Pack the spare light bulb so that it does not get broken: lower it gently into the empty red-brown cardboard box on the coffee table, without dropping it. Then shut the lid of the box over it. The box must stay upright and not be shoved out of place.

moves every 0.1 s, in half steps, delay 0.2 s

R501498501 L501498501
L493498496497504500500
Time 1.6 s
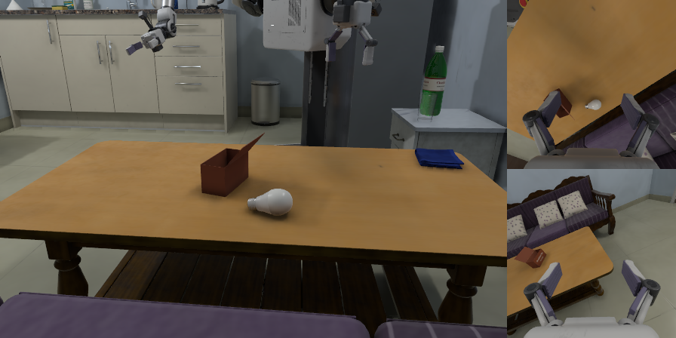C521 R395525627470529409410525537096e422444718 L556525489500600500562500422096e626449519

L478500485492512500492
L459498473487520499500
L442496463484528499489
L429492456483534501500
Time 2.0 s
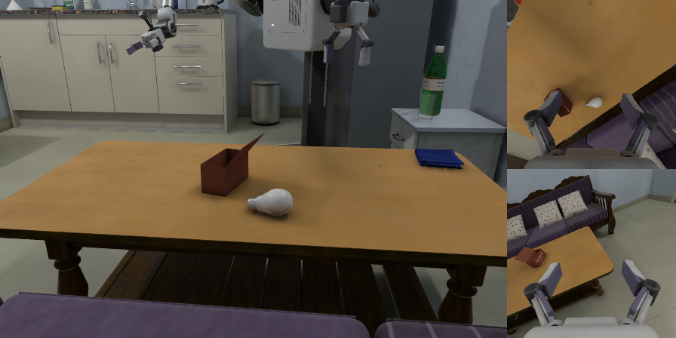C521 R395525627470529409410525537096e422444718 L552525486500600496557496418088e618440519

L423490454483536501494
L420486451484538499500
L419486450487540499495
L417486448491540498500
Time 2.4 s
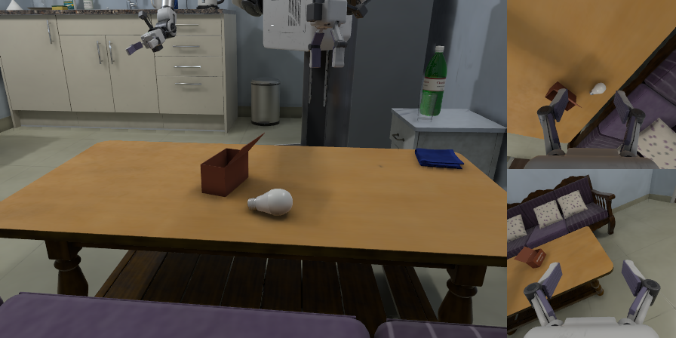C521 R395525627470529409410525537096e422444718 L538524477500599486536487408077e594426520

L417488448493540496495
L420488451495538493500
L421490449500536492495
L423496451502536489500
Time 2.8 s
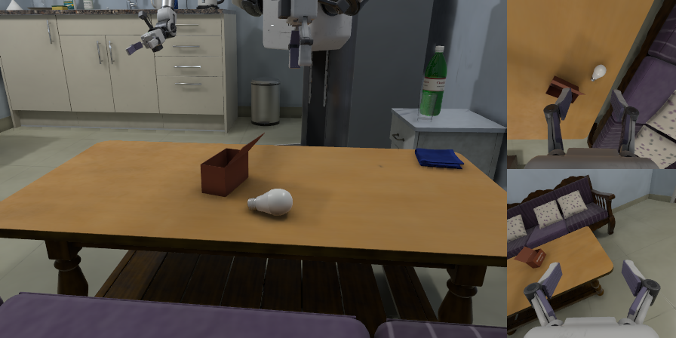C521 R395525627470529409410525537096e422444719 L521522467499598482510482402067e570424522

L424504452505536486496
L432510456508534486500
L439516457509530484497
L450524462509526484500
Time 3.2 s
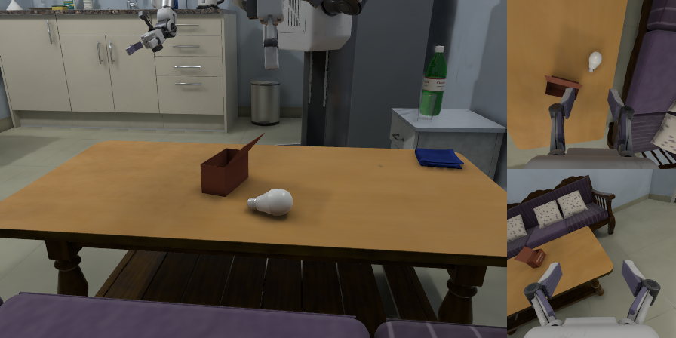C521 R395525627470529409410525537096e422444719 L506522458505599485485486402057e549435521

R501498501 L462530470509524484500
L475530477509520487500
L485528484508516488500
L494520492505510491500
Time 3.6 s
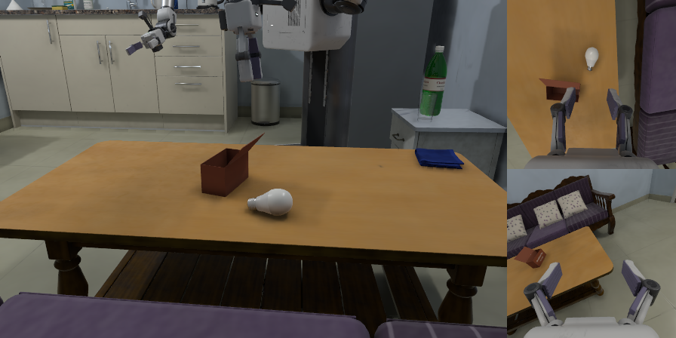C521 R395526627470529409410525537096e422444719 L498527451514599491467496406054e535455519

L499510499
hold
hold
hold
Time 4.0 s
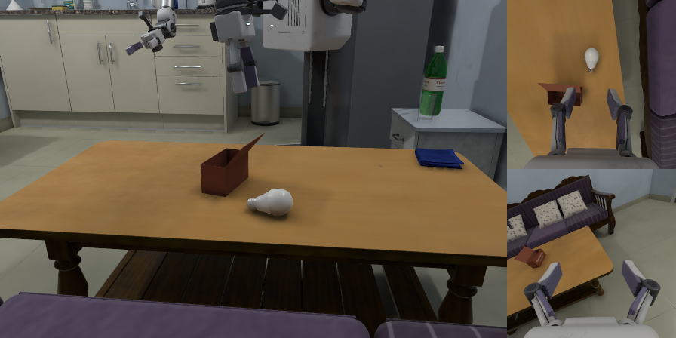C521 R395525627470529409410525537096e422444719 L496530450518598493463500407054e531465518

hold
hold
L504498504
L506498505
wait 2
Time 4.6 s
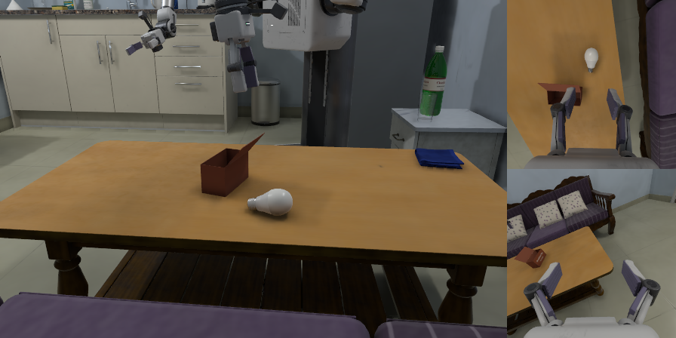C521 R395525627470529409410525537096e422444719 L497530450518598493463500407054e532464518

hold
hold
R501504501 L504504501
R501514501e498516493 L503514503e499528499
R501526501e500528494 L503526503e499540499
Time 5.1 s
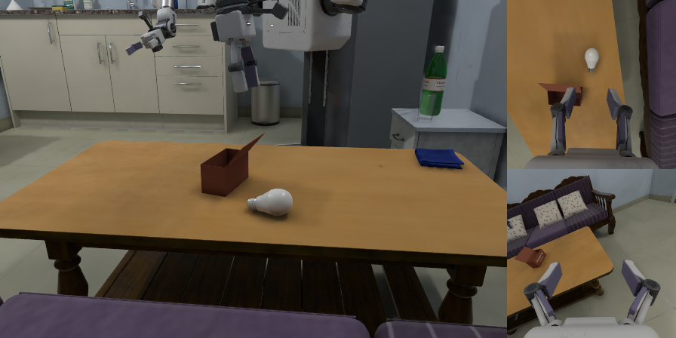C521 R395526627470529409410525537096e422444719 L497530450518598493463500407054e532464518

R501536501e500540494 L503538503e497552500
R501544501e495544487 L503544503e499556499
R501554501e494550483 L504554504e497560497
R503552500e495550485 L503554503e497560500
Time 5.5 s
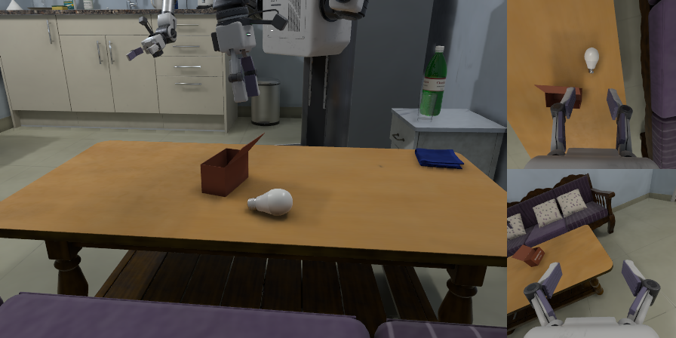C521 R395533627470529409410525537096e422451718 L497538450518598493463500407054e532471518

R503548500e498548490 L503548503e497558500
R501546501e498548493 L503546503e497558500
R501546501e498548493 L503546503e497560500
R501546501e498548493 L503546503e497560500
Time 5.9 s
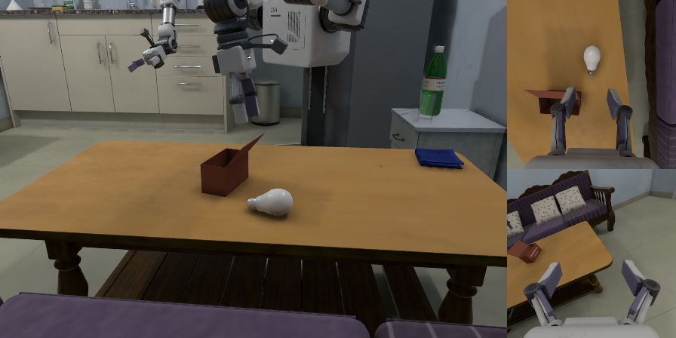C521 R395543627470529409410525537096e421461717 L497548450518598493463500407054e532481518

R503546500e498546493 L503544503e497558500
R501548501e497550492 L503548503e497560500
R501548501e497550492 L503548503e497560500
R501546501e498548493 L503546503e497558500
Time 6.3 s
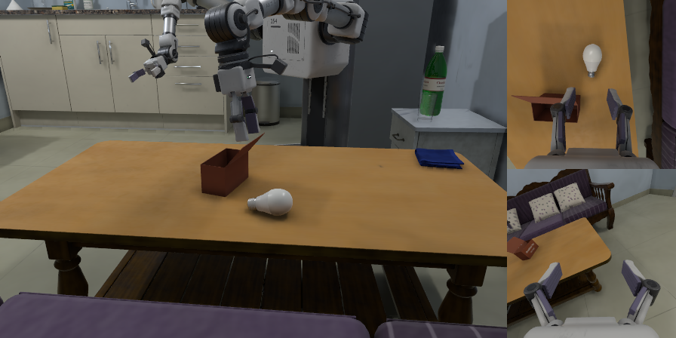C521 R395553627470529409410525537096e421471717 L497558450518598493463500407054e532491518

R501546501e498548493 L503548503e497558500
R501544501e500546494 L503546503e497558500
R501546501e498546493 L503546503e497558500
R501544501e497546492 L501544501e497558500
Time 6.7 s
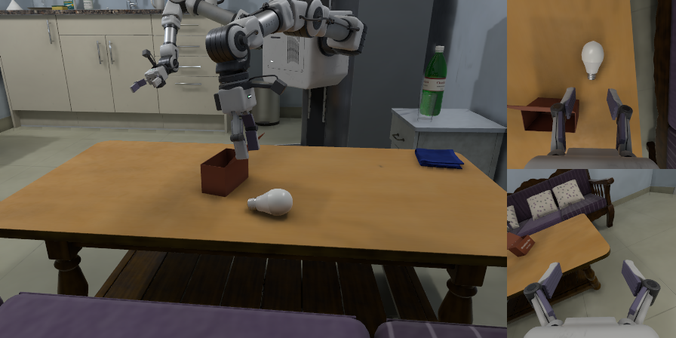C521 R395563627470529409410525537096e421480717 L497568450518598493463500407054e532501518

R501542501e497544492 L501542501e497556500
R501540501e498542493 L503542503e497552500
R501536501e500540497 L502536504e497548500
R501526501e504534504 L503526503e499544501
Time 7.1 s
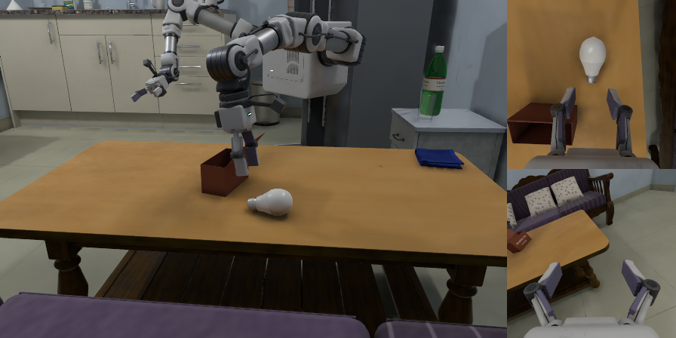C521 R395572627470529409410525537096e421489717 L497576450518598493463500407054e532510518

Re503522503 L503512503e499532501
R501502501
hold
hold
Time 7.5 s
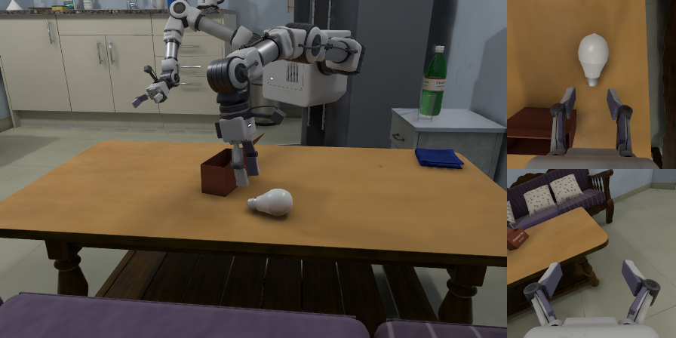C521 R395575627470529409410525537096e422494719 L497580450518598493463500407054e532514518

hold
hold
L501510501503500506497
L503522500508498512495
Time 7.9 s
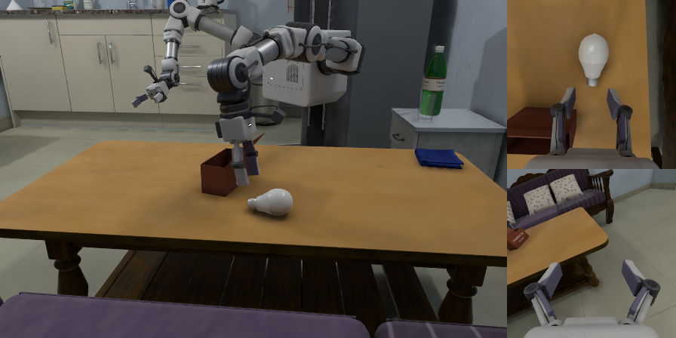C521 R395575628470529409410525537096e422494719 L497580450518598493463500407054e532514518

L504536498512498519500
L506544497514498521497
L504548498512498519500
L504546498509500514497
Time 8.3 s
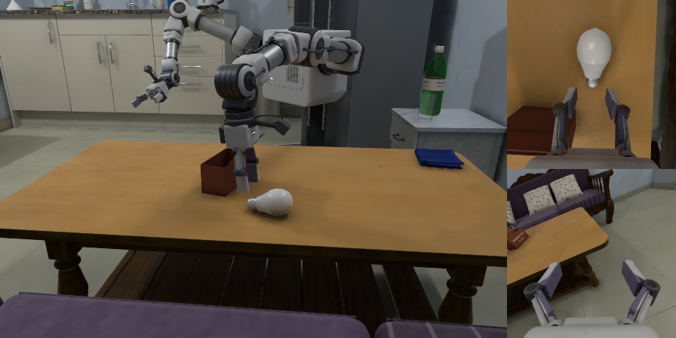C521 R395575628470529409410525537096e422494719 L497586450508600500464502407046e535519516

L503538500
L503532503503500503500
L502516504
hold
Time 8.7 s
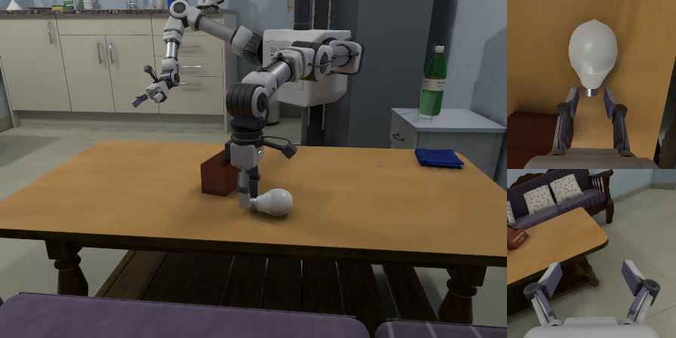C521 R395575628470529409410525537096e422494719 L498594449502600504464505407043e536527514

hold
L503498503499500501479
hold
hold
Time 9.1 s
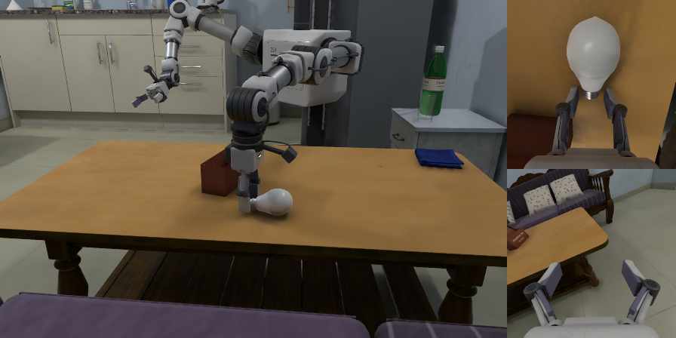C521 R395575627470529409410525537096e422494719 L498595449501600504464505407042e536527514

hold
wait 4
L500498503
hold
hold
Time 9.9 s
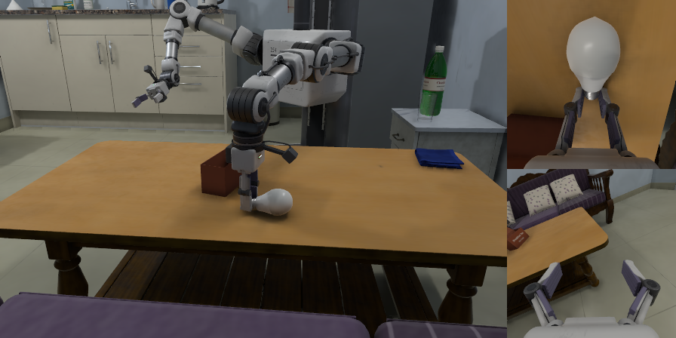C521 R395575628470529409410525537096e422494719 L498595449501600504464504407025e536526514

L502498504
hold
hold
R500494500 L503494503
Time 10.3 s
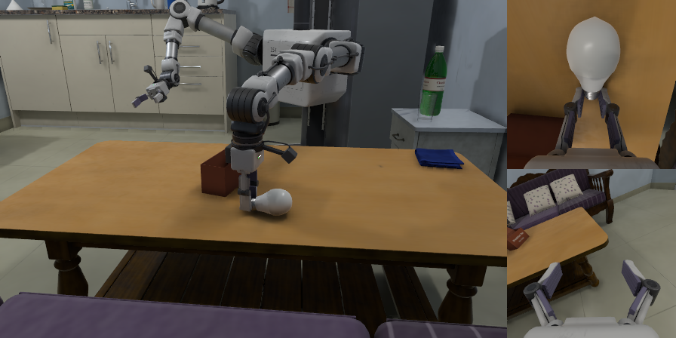C521 R395575628470529409410525537096e422494719 L497595449501600504464504407025e536527514

R500484500e497486492 L503484503e497496500
R501468501e497468492 L503468503e497480500
R503452500e497454492 L502452504e497464500
R501442501e503450500 L502442504e499454501
R501444501e501452501 L503442503e499456501
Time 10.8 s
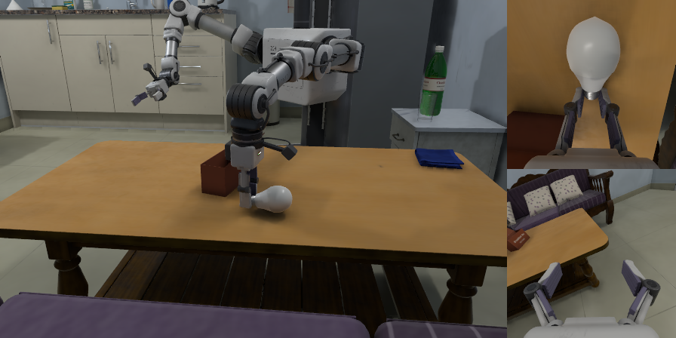C521 R395571627470529409410525537096e422488719 L497591449501600504464504407025e536521514

R501450501e500454497 L503448503e499460501
R501456501e497456492 L503456503e497466500
R501454501e497454492 L503456503e497464500
R501450501e497452492 L502450504e497462500
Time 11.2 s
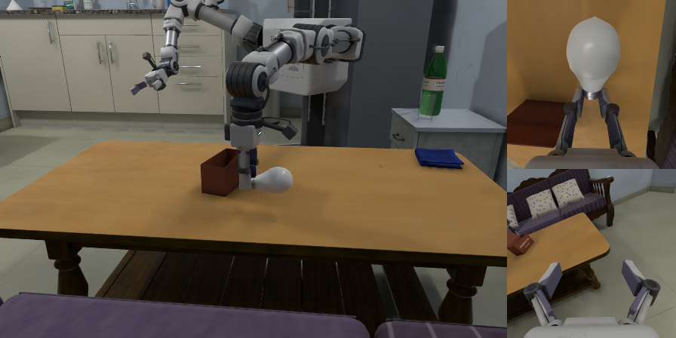C521 R395561627470529409410525537096e423479720 L497581449501600504464504407025e536512514

R501450501e497450492 L502448504e497458500
R501454501e497454489 L503452506e497462500
R501462501e494458483 L503462503e497470500
R501478501e492472482 L503478503
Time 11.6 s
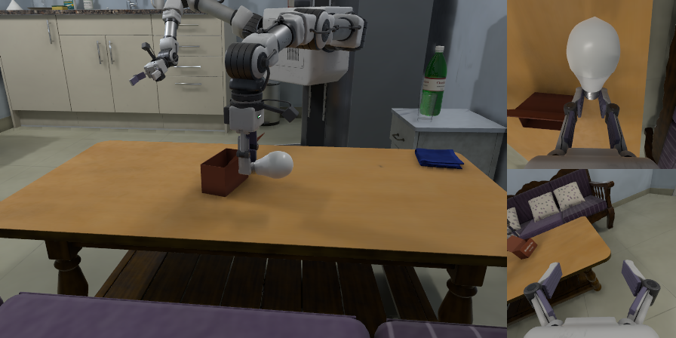C521 R395552627470529409410525537096e423470720 L497571449501600504464504407025e536502514

Re494488486
hold
hold
hold
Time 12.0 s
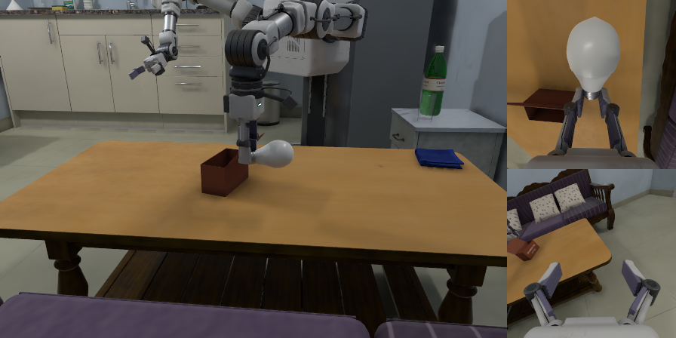C521 R395548627470529409410525537096e422466719 L497568449501600504464504407025e536499514

L504496504
L504494504
L502480504496496502500
L500466503489492503500
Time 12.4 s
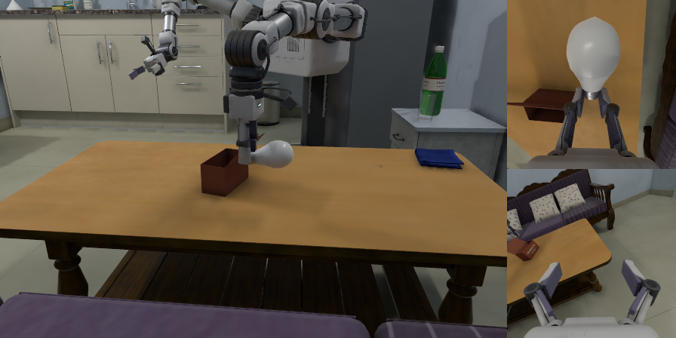C521 R395548627470529409410525537096e422466719 L497568449501600504464504407025e536499514

R501496501 L500456506482486508500
L499456507478482512500
L496458510475476515500
L493458510475474518500
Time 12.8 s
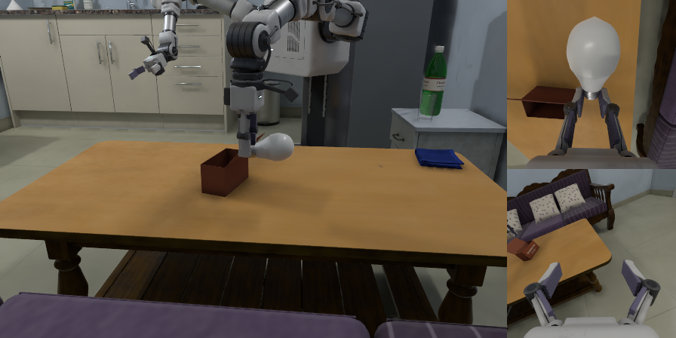C521 R395548627470529409410525537096e422466719 L497562450497600496471495404025e540479515

L492458514477472519500
L489456517481470521500
L488456522484468520500
L485458525488466522500
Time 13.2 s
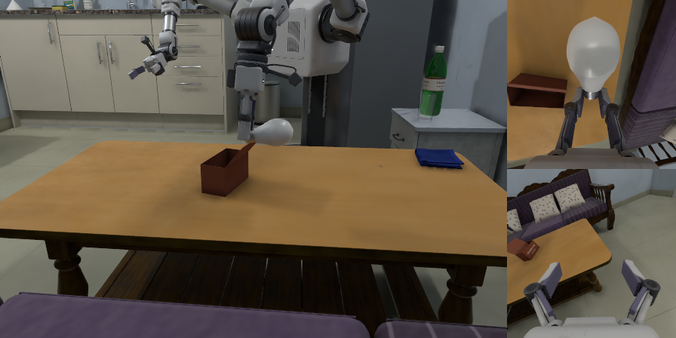C521 R395548627470529409410525537096e422466719 L495554452487597478490476403025e546462519

L484460532494466521500
L480460536497464521500
L479466540501464520500
L478472542504464520500
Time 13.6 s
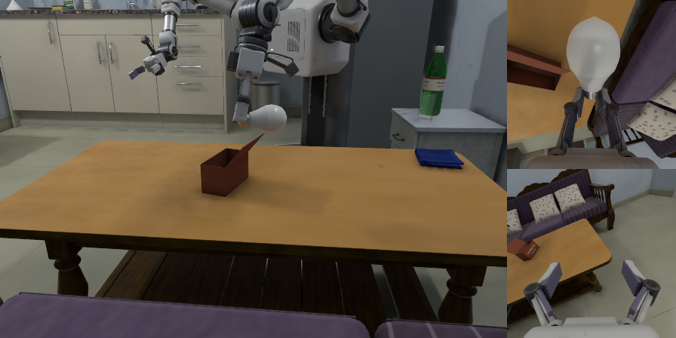C521 R395548627470529409410525537096e422466719 L492546457480592467517470406025e549452524

L476480546508464521500
L474488549509462519500
L474500552511462518500
L477512549509464517500
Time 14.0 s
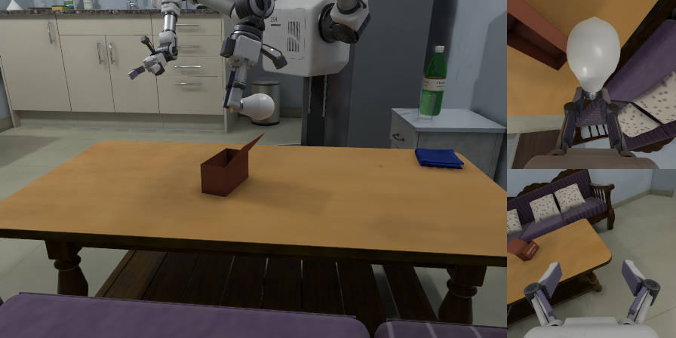C521 R395548627470529409410525537096e422466719 L488542464476590464540475412025e548447528

L480524542509466517500
L484532535508466515500
L488534525505470513500
L492532520500474511500
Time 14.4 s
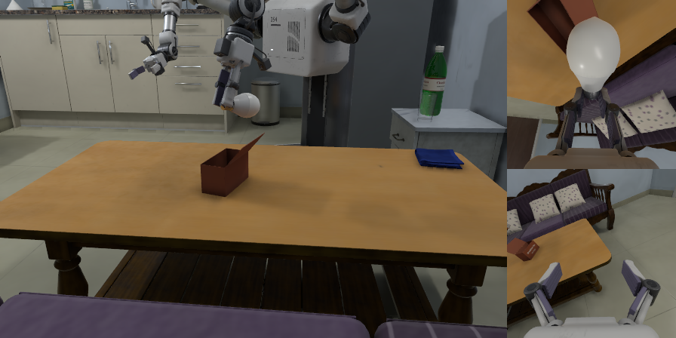C521 R395548628470529409410525537096e422466719 L482545474475589463565487426025e541445534

L496528513499478510500
L499524510498480509500
L500522506496482507500
L500522506496484507500
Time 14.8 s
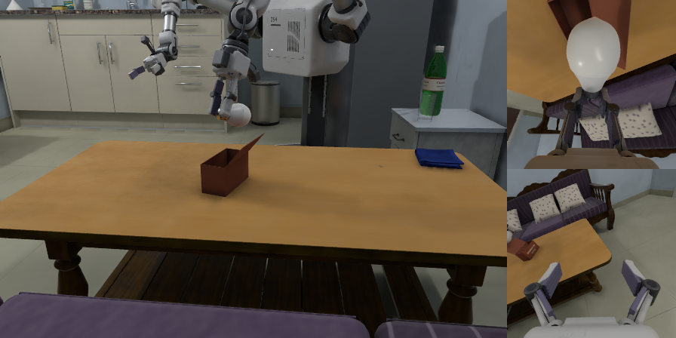C521 R395548627470529409410525537096e422466719 L480551478475588459578493438025e537447536

L502520504496486507500
L500518503496486507500
L501516501496488507500
L503516503493488507500
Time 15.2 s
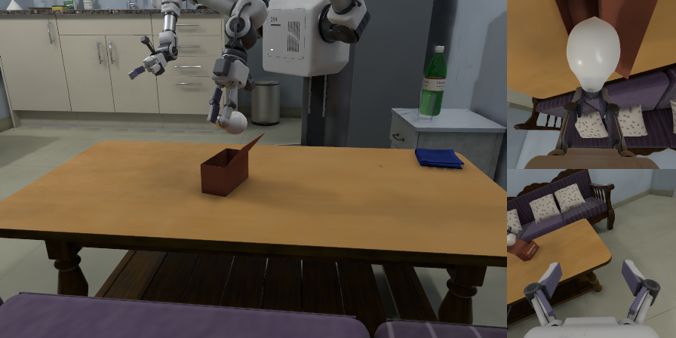C521 R395548627470529409410525537096e422466719 L480555479476585454585495447025e533449536

L503518503493488507500
L501518501493486507500
L501516501492486509500
L501516501492488509500
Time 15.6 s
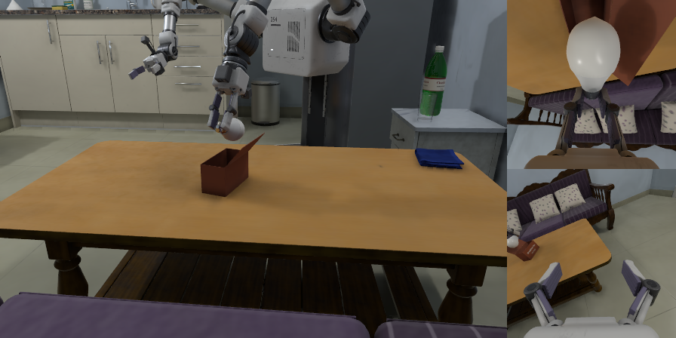C521 R395548628470529409410525537096e422466719 L480559479476582449589497454025e530452537

hold
hold
hold
hold
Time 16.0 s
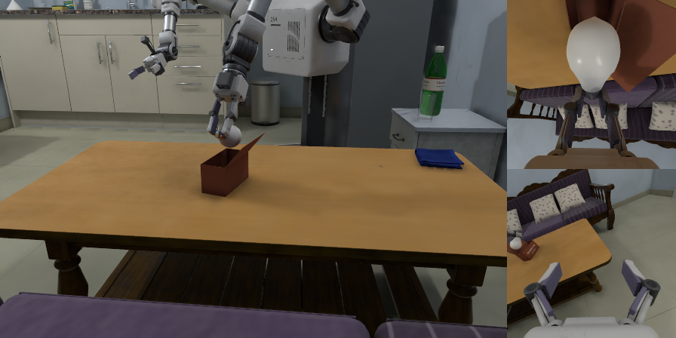C521 R395548627470529409410525537096e422466719 L480562479476579444592499460025e528454537

hold
hold
hold
L501500499
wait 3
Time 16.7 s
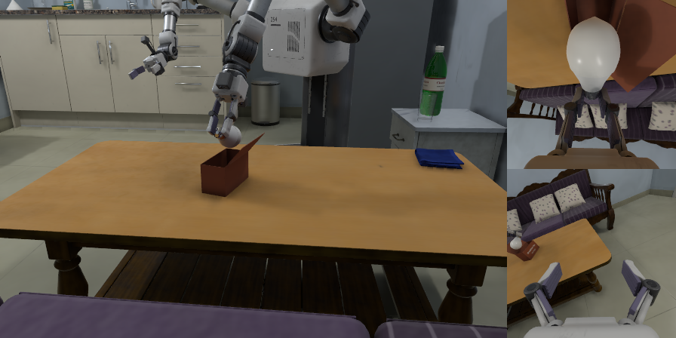C521 R395548628470529409410525537096e422466719 L479562479476579444592499460025e528454537

L503518500499500501500
L503536500
L503550500
L503550500
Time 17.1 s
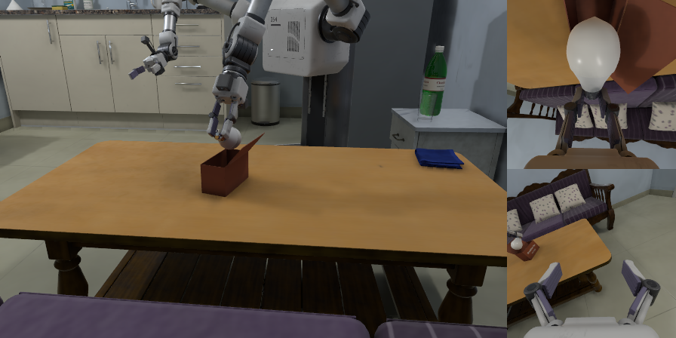C521 R395548628470529409410525537096e422466719 L480565478476579443592499460025e527456536

L503550500
L503548500
L501548501
L501546501
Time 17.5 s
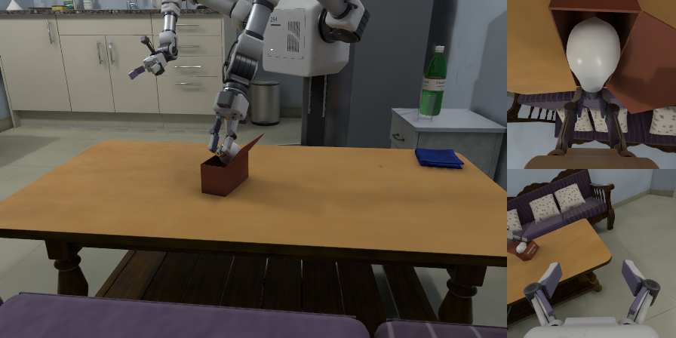C521 R395548628470529409410525537096e422466719 L480575478476579443592499460025e524464534

L501536501
L501526501
L501518501
L503516500
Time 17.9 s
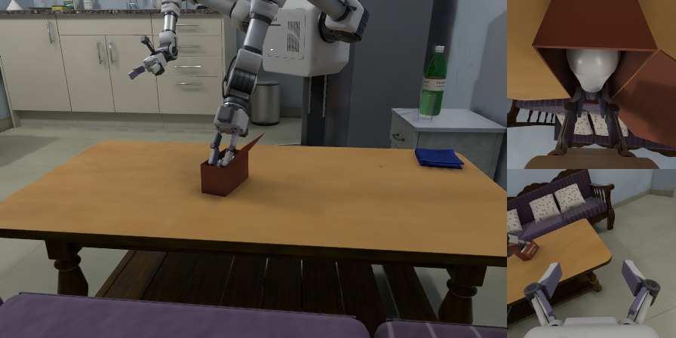C521 R395548627470529409410525537096e422466719 L480583478476579443592500460025e521470532

L503508500
hold
hold
L501500501500500500510
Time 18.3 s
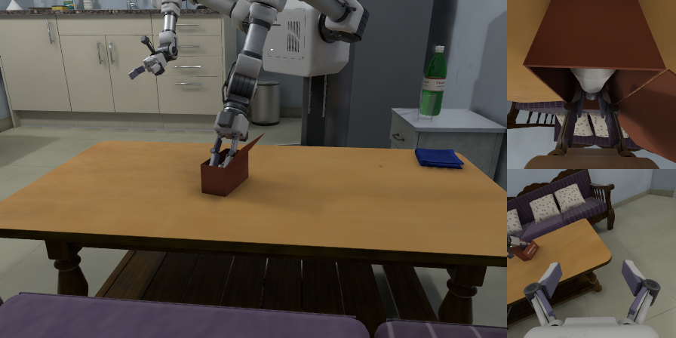C521 R395548628470529409410525537096e422466719 L480585478476579443592500460025e521472532

L501500501500500500504
hold
hold
hold
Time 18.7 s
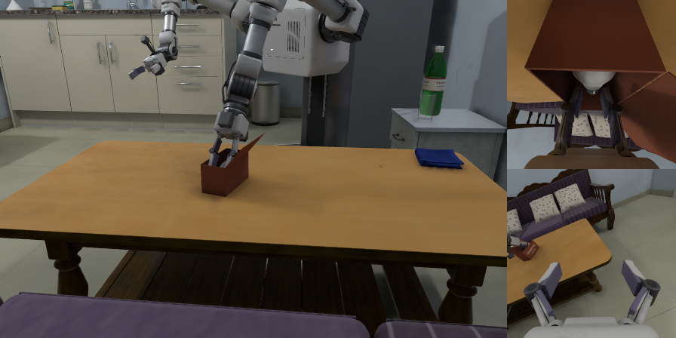C521 R395548628470529409410525537096e422466719 L480585478476579443592499460033e521472532

L503498500501500501496
hold
hold
L503492506
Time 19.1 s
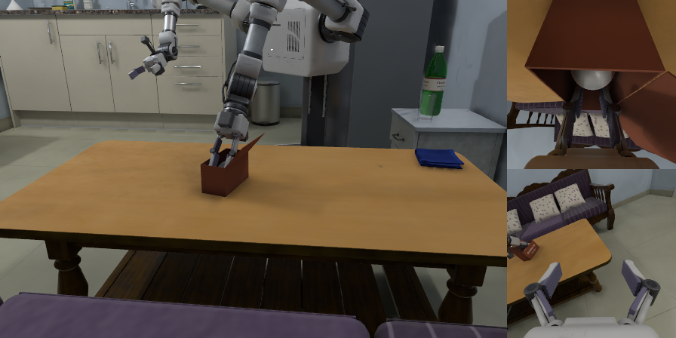C521 R395548628470529409410525537096e422466719 L480585478476579444592500460029e521472532

L506480514
L512462522499500501497
L518446528
L522428523504502504484
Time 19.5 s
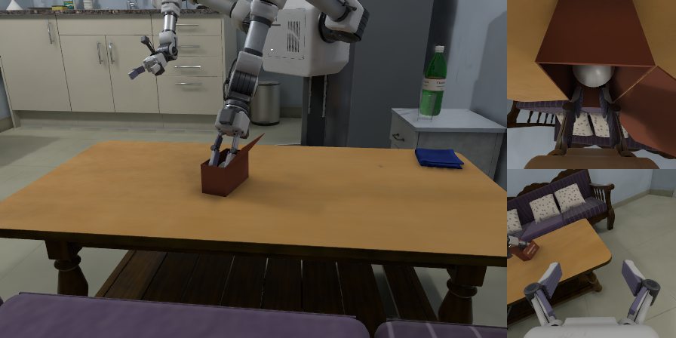C521 R395548627470529409410525537096e422466719 L481582481475579444592500460026e522468533

L527408512510504507500
L544406497512504511485
L567422483513506512500
L588452475513506512500
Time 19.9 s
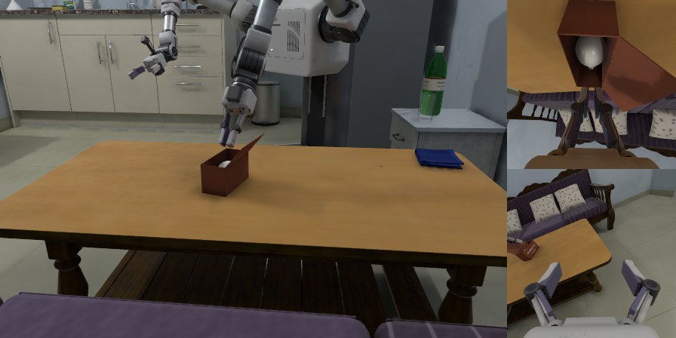C521 R395548628470529409410525537096e422466719 L486565483471580447591506459000e534453533

L602478466513506509500
L592508471512504508500
L566536479507502507500
L534552490
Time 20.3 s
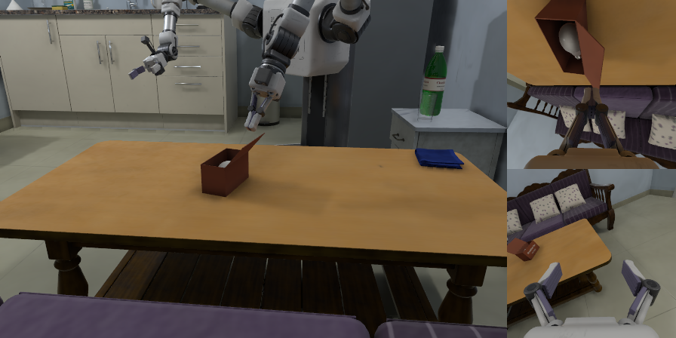C521 R395548628470529409410525537096e422466719 L504560478463582456588516456000e564450521

L510552498
L499536501
hold
hold
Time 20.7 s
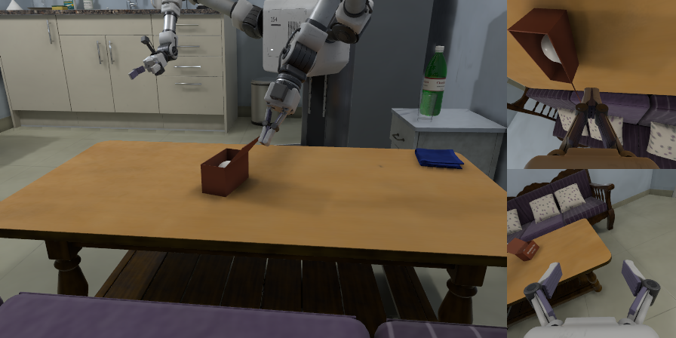C521 R395548627470529409410525537096e422466718 L507569477461582457588518456000e566457516

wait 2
L501500501
hold
L494494503501500499500
L482484508504500498500
L472476512506500497500
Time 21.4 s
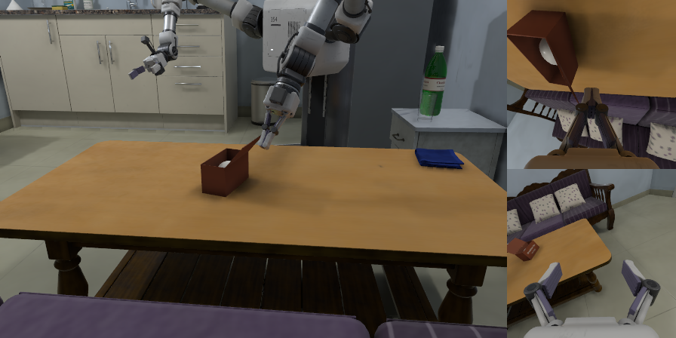C521 R395548627470529409410525537096e422466719 L507570477462582457588518456000e565457516

L469472513
L468470514503500497500
L465474514
L458482519503500497500
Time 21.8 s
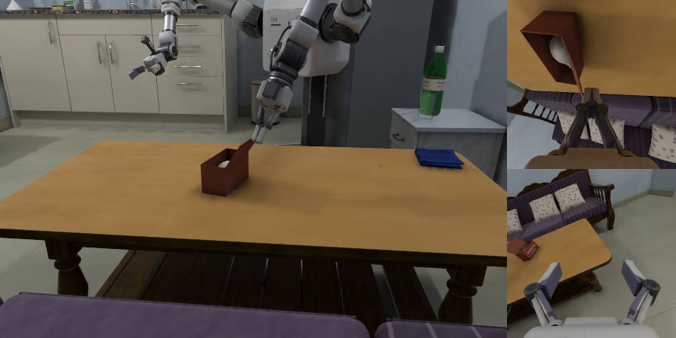C521 R395548627470529409410525537096e422466719 L502565479463584459588518457000e558452521

L451494520
L447506522503502497500
L447518522506502497500
L451530520506500497500
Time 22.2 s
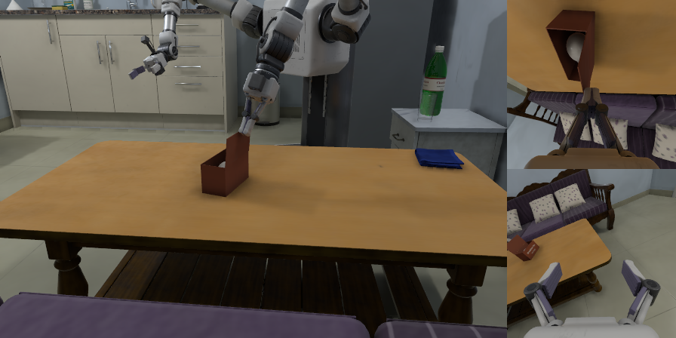C521 R395548627470529409410525537096e422466719 L493563482465585460589516457000e546450527

L458540519506500497500
L471546514
L482548508504500498500
L490540505
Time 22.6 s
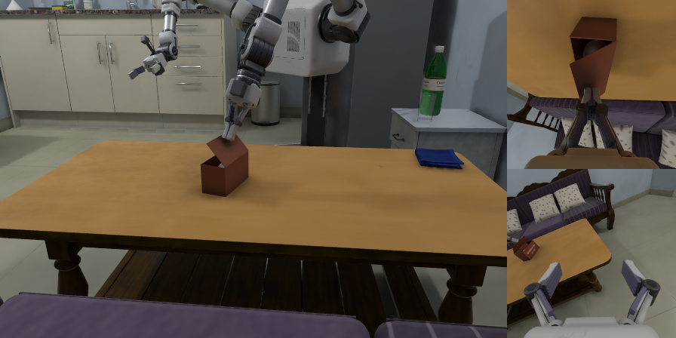C521 R395548627470529409410525537096e422466719 L483570487468587464589515457000e534456531

L496526502
L500510500500502500500
L503504500
hold
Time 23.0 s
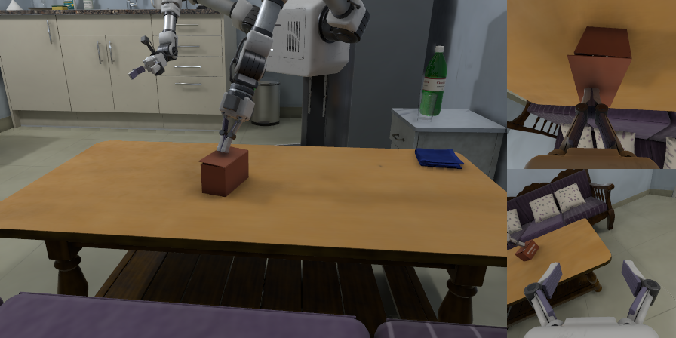C521 R395548627470529409410525537096e422466719 L481576487468588465589515458000e530460530

hold
L501486501500500500512
L503468503500500500530
L504454504
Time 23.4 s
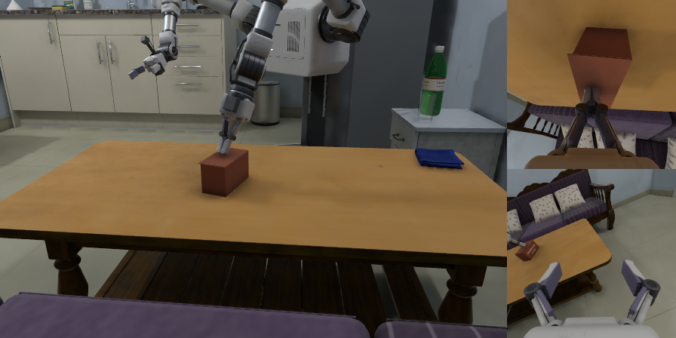C521 R395548628470529409410525537096e422466719 L481577487468588465589515457000e530461530

L509448508499500501533
L519444518
L528442529500500500540
L534444537501500499525
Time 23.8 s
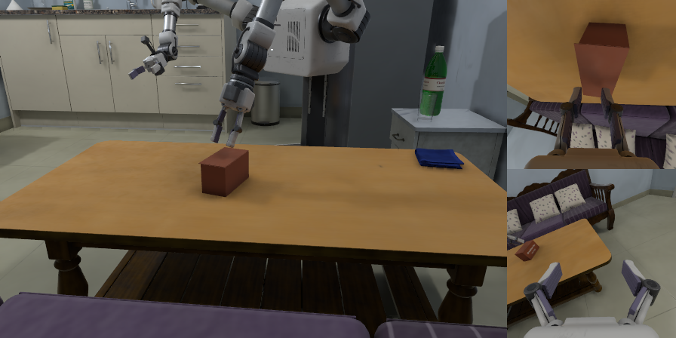C521 R395548627470529409410525537096e422466719 L482568488468588465589515457053e535452533

L534452537501500499526
L530464530
L522474523
L512488514
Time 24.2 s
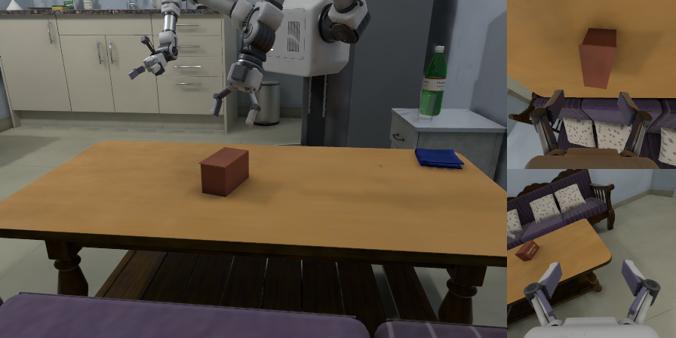C521 R395548628470529409410525537096e422466719 L488557494468588465589515457096e542442537

hold
hold
hold
hold
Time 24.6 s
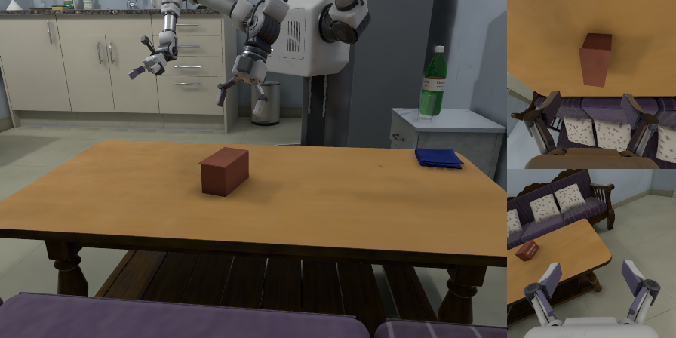C521 R395548628470529409410525537096e422466719 L490555496469588465589515457096e543440538

hold
hold
hold
hold
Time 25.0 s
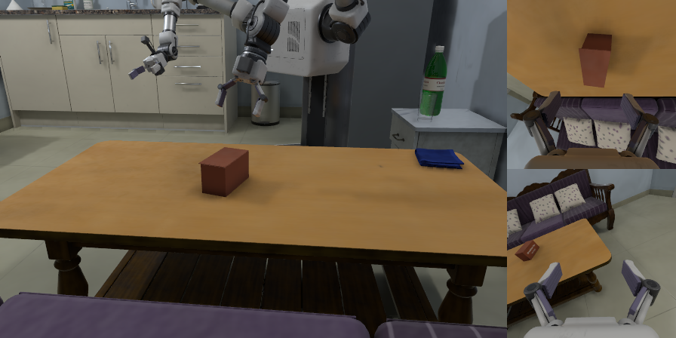C521 R395548627470529409410525537096e422466719 L490555496469588465589515457096e543440538

hold
hold
hold
hold
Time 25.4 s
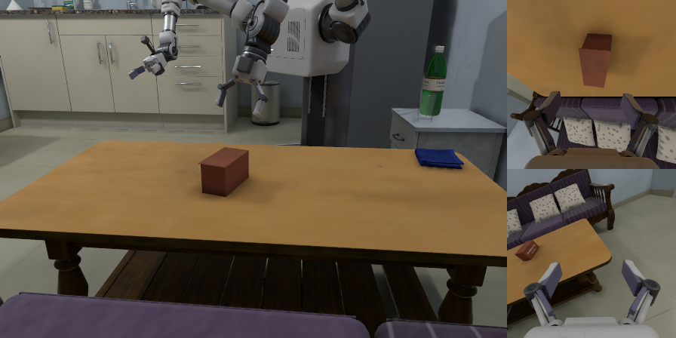C521 R395548627470529409410525537096e422466719 L490555496469588465589515457096e543440538

done
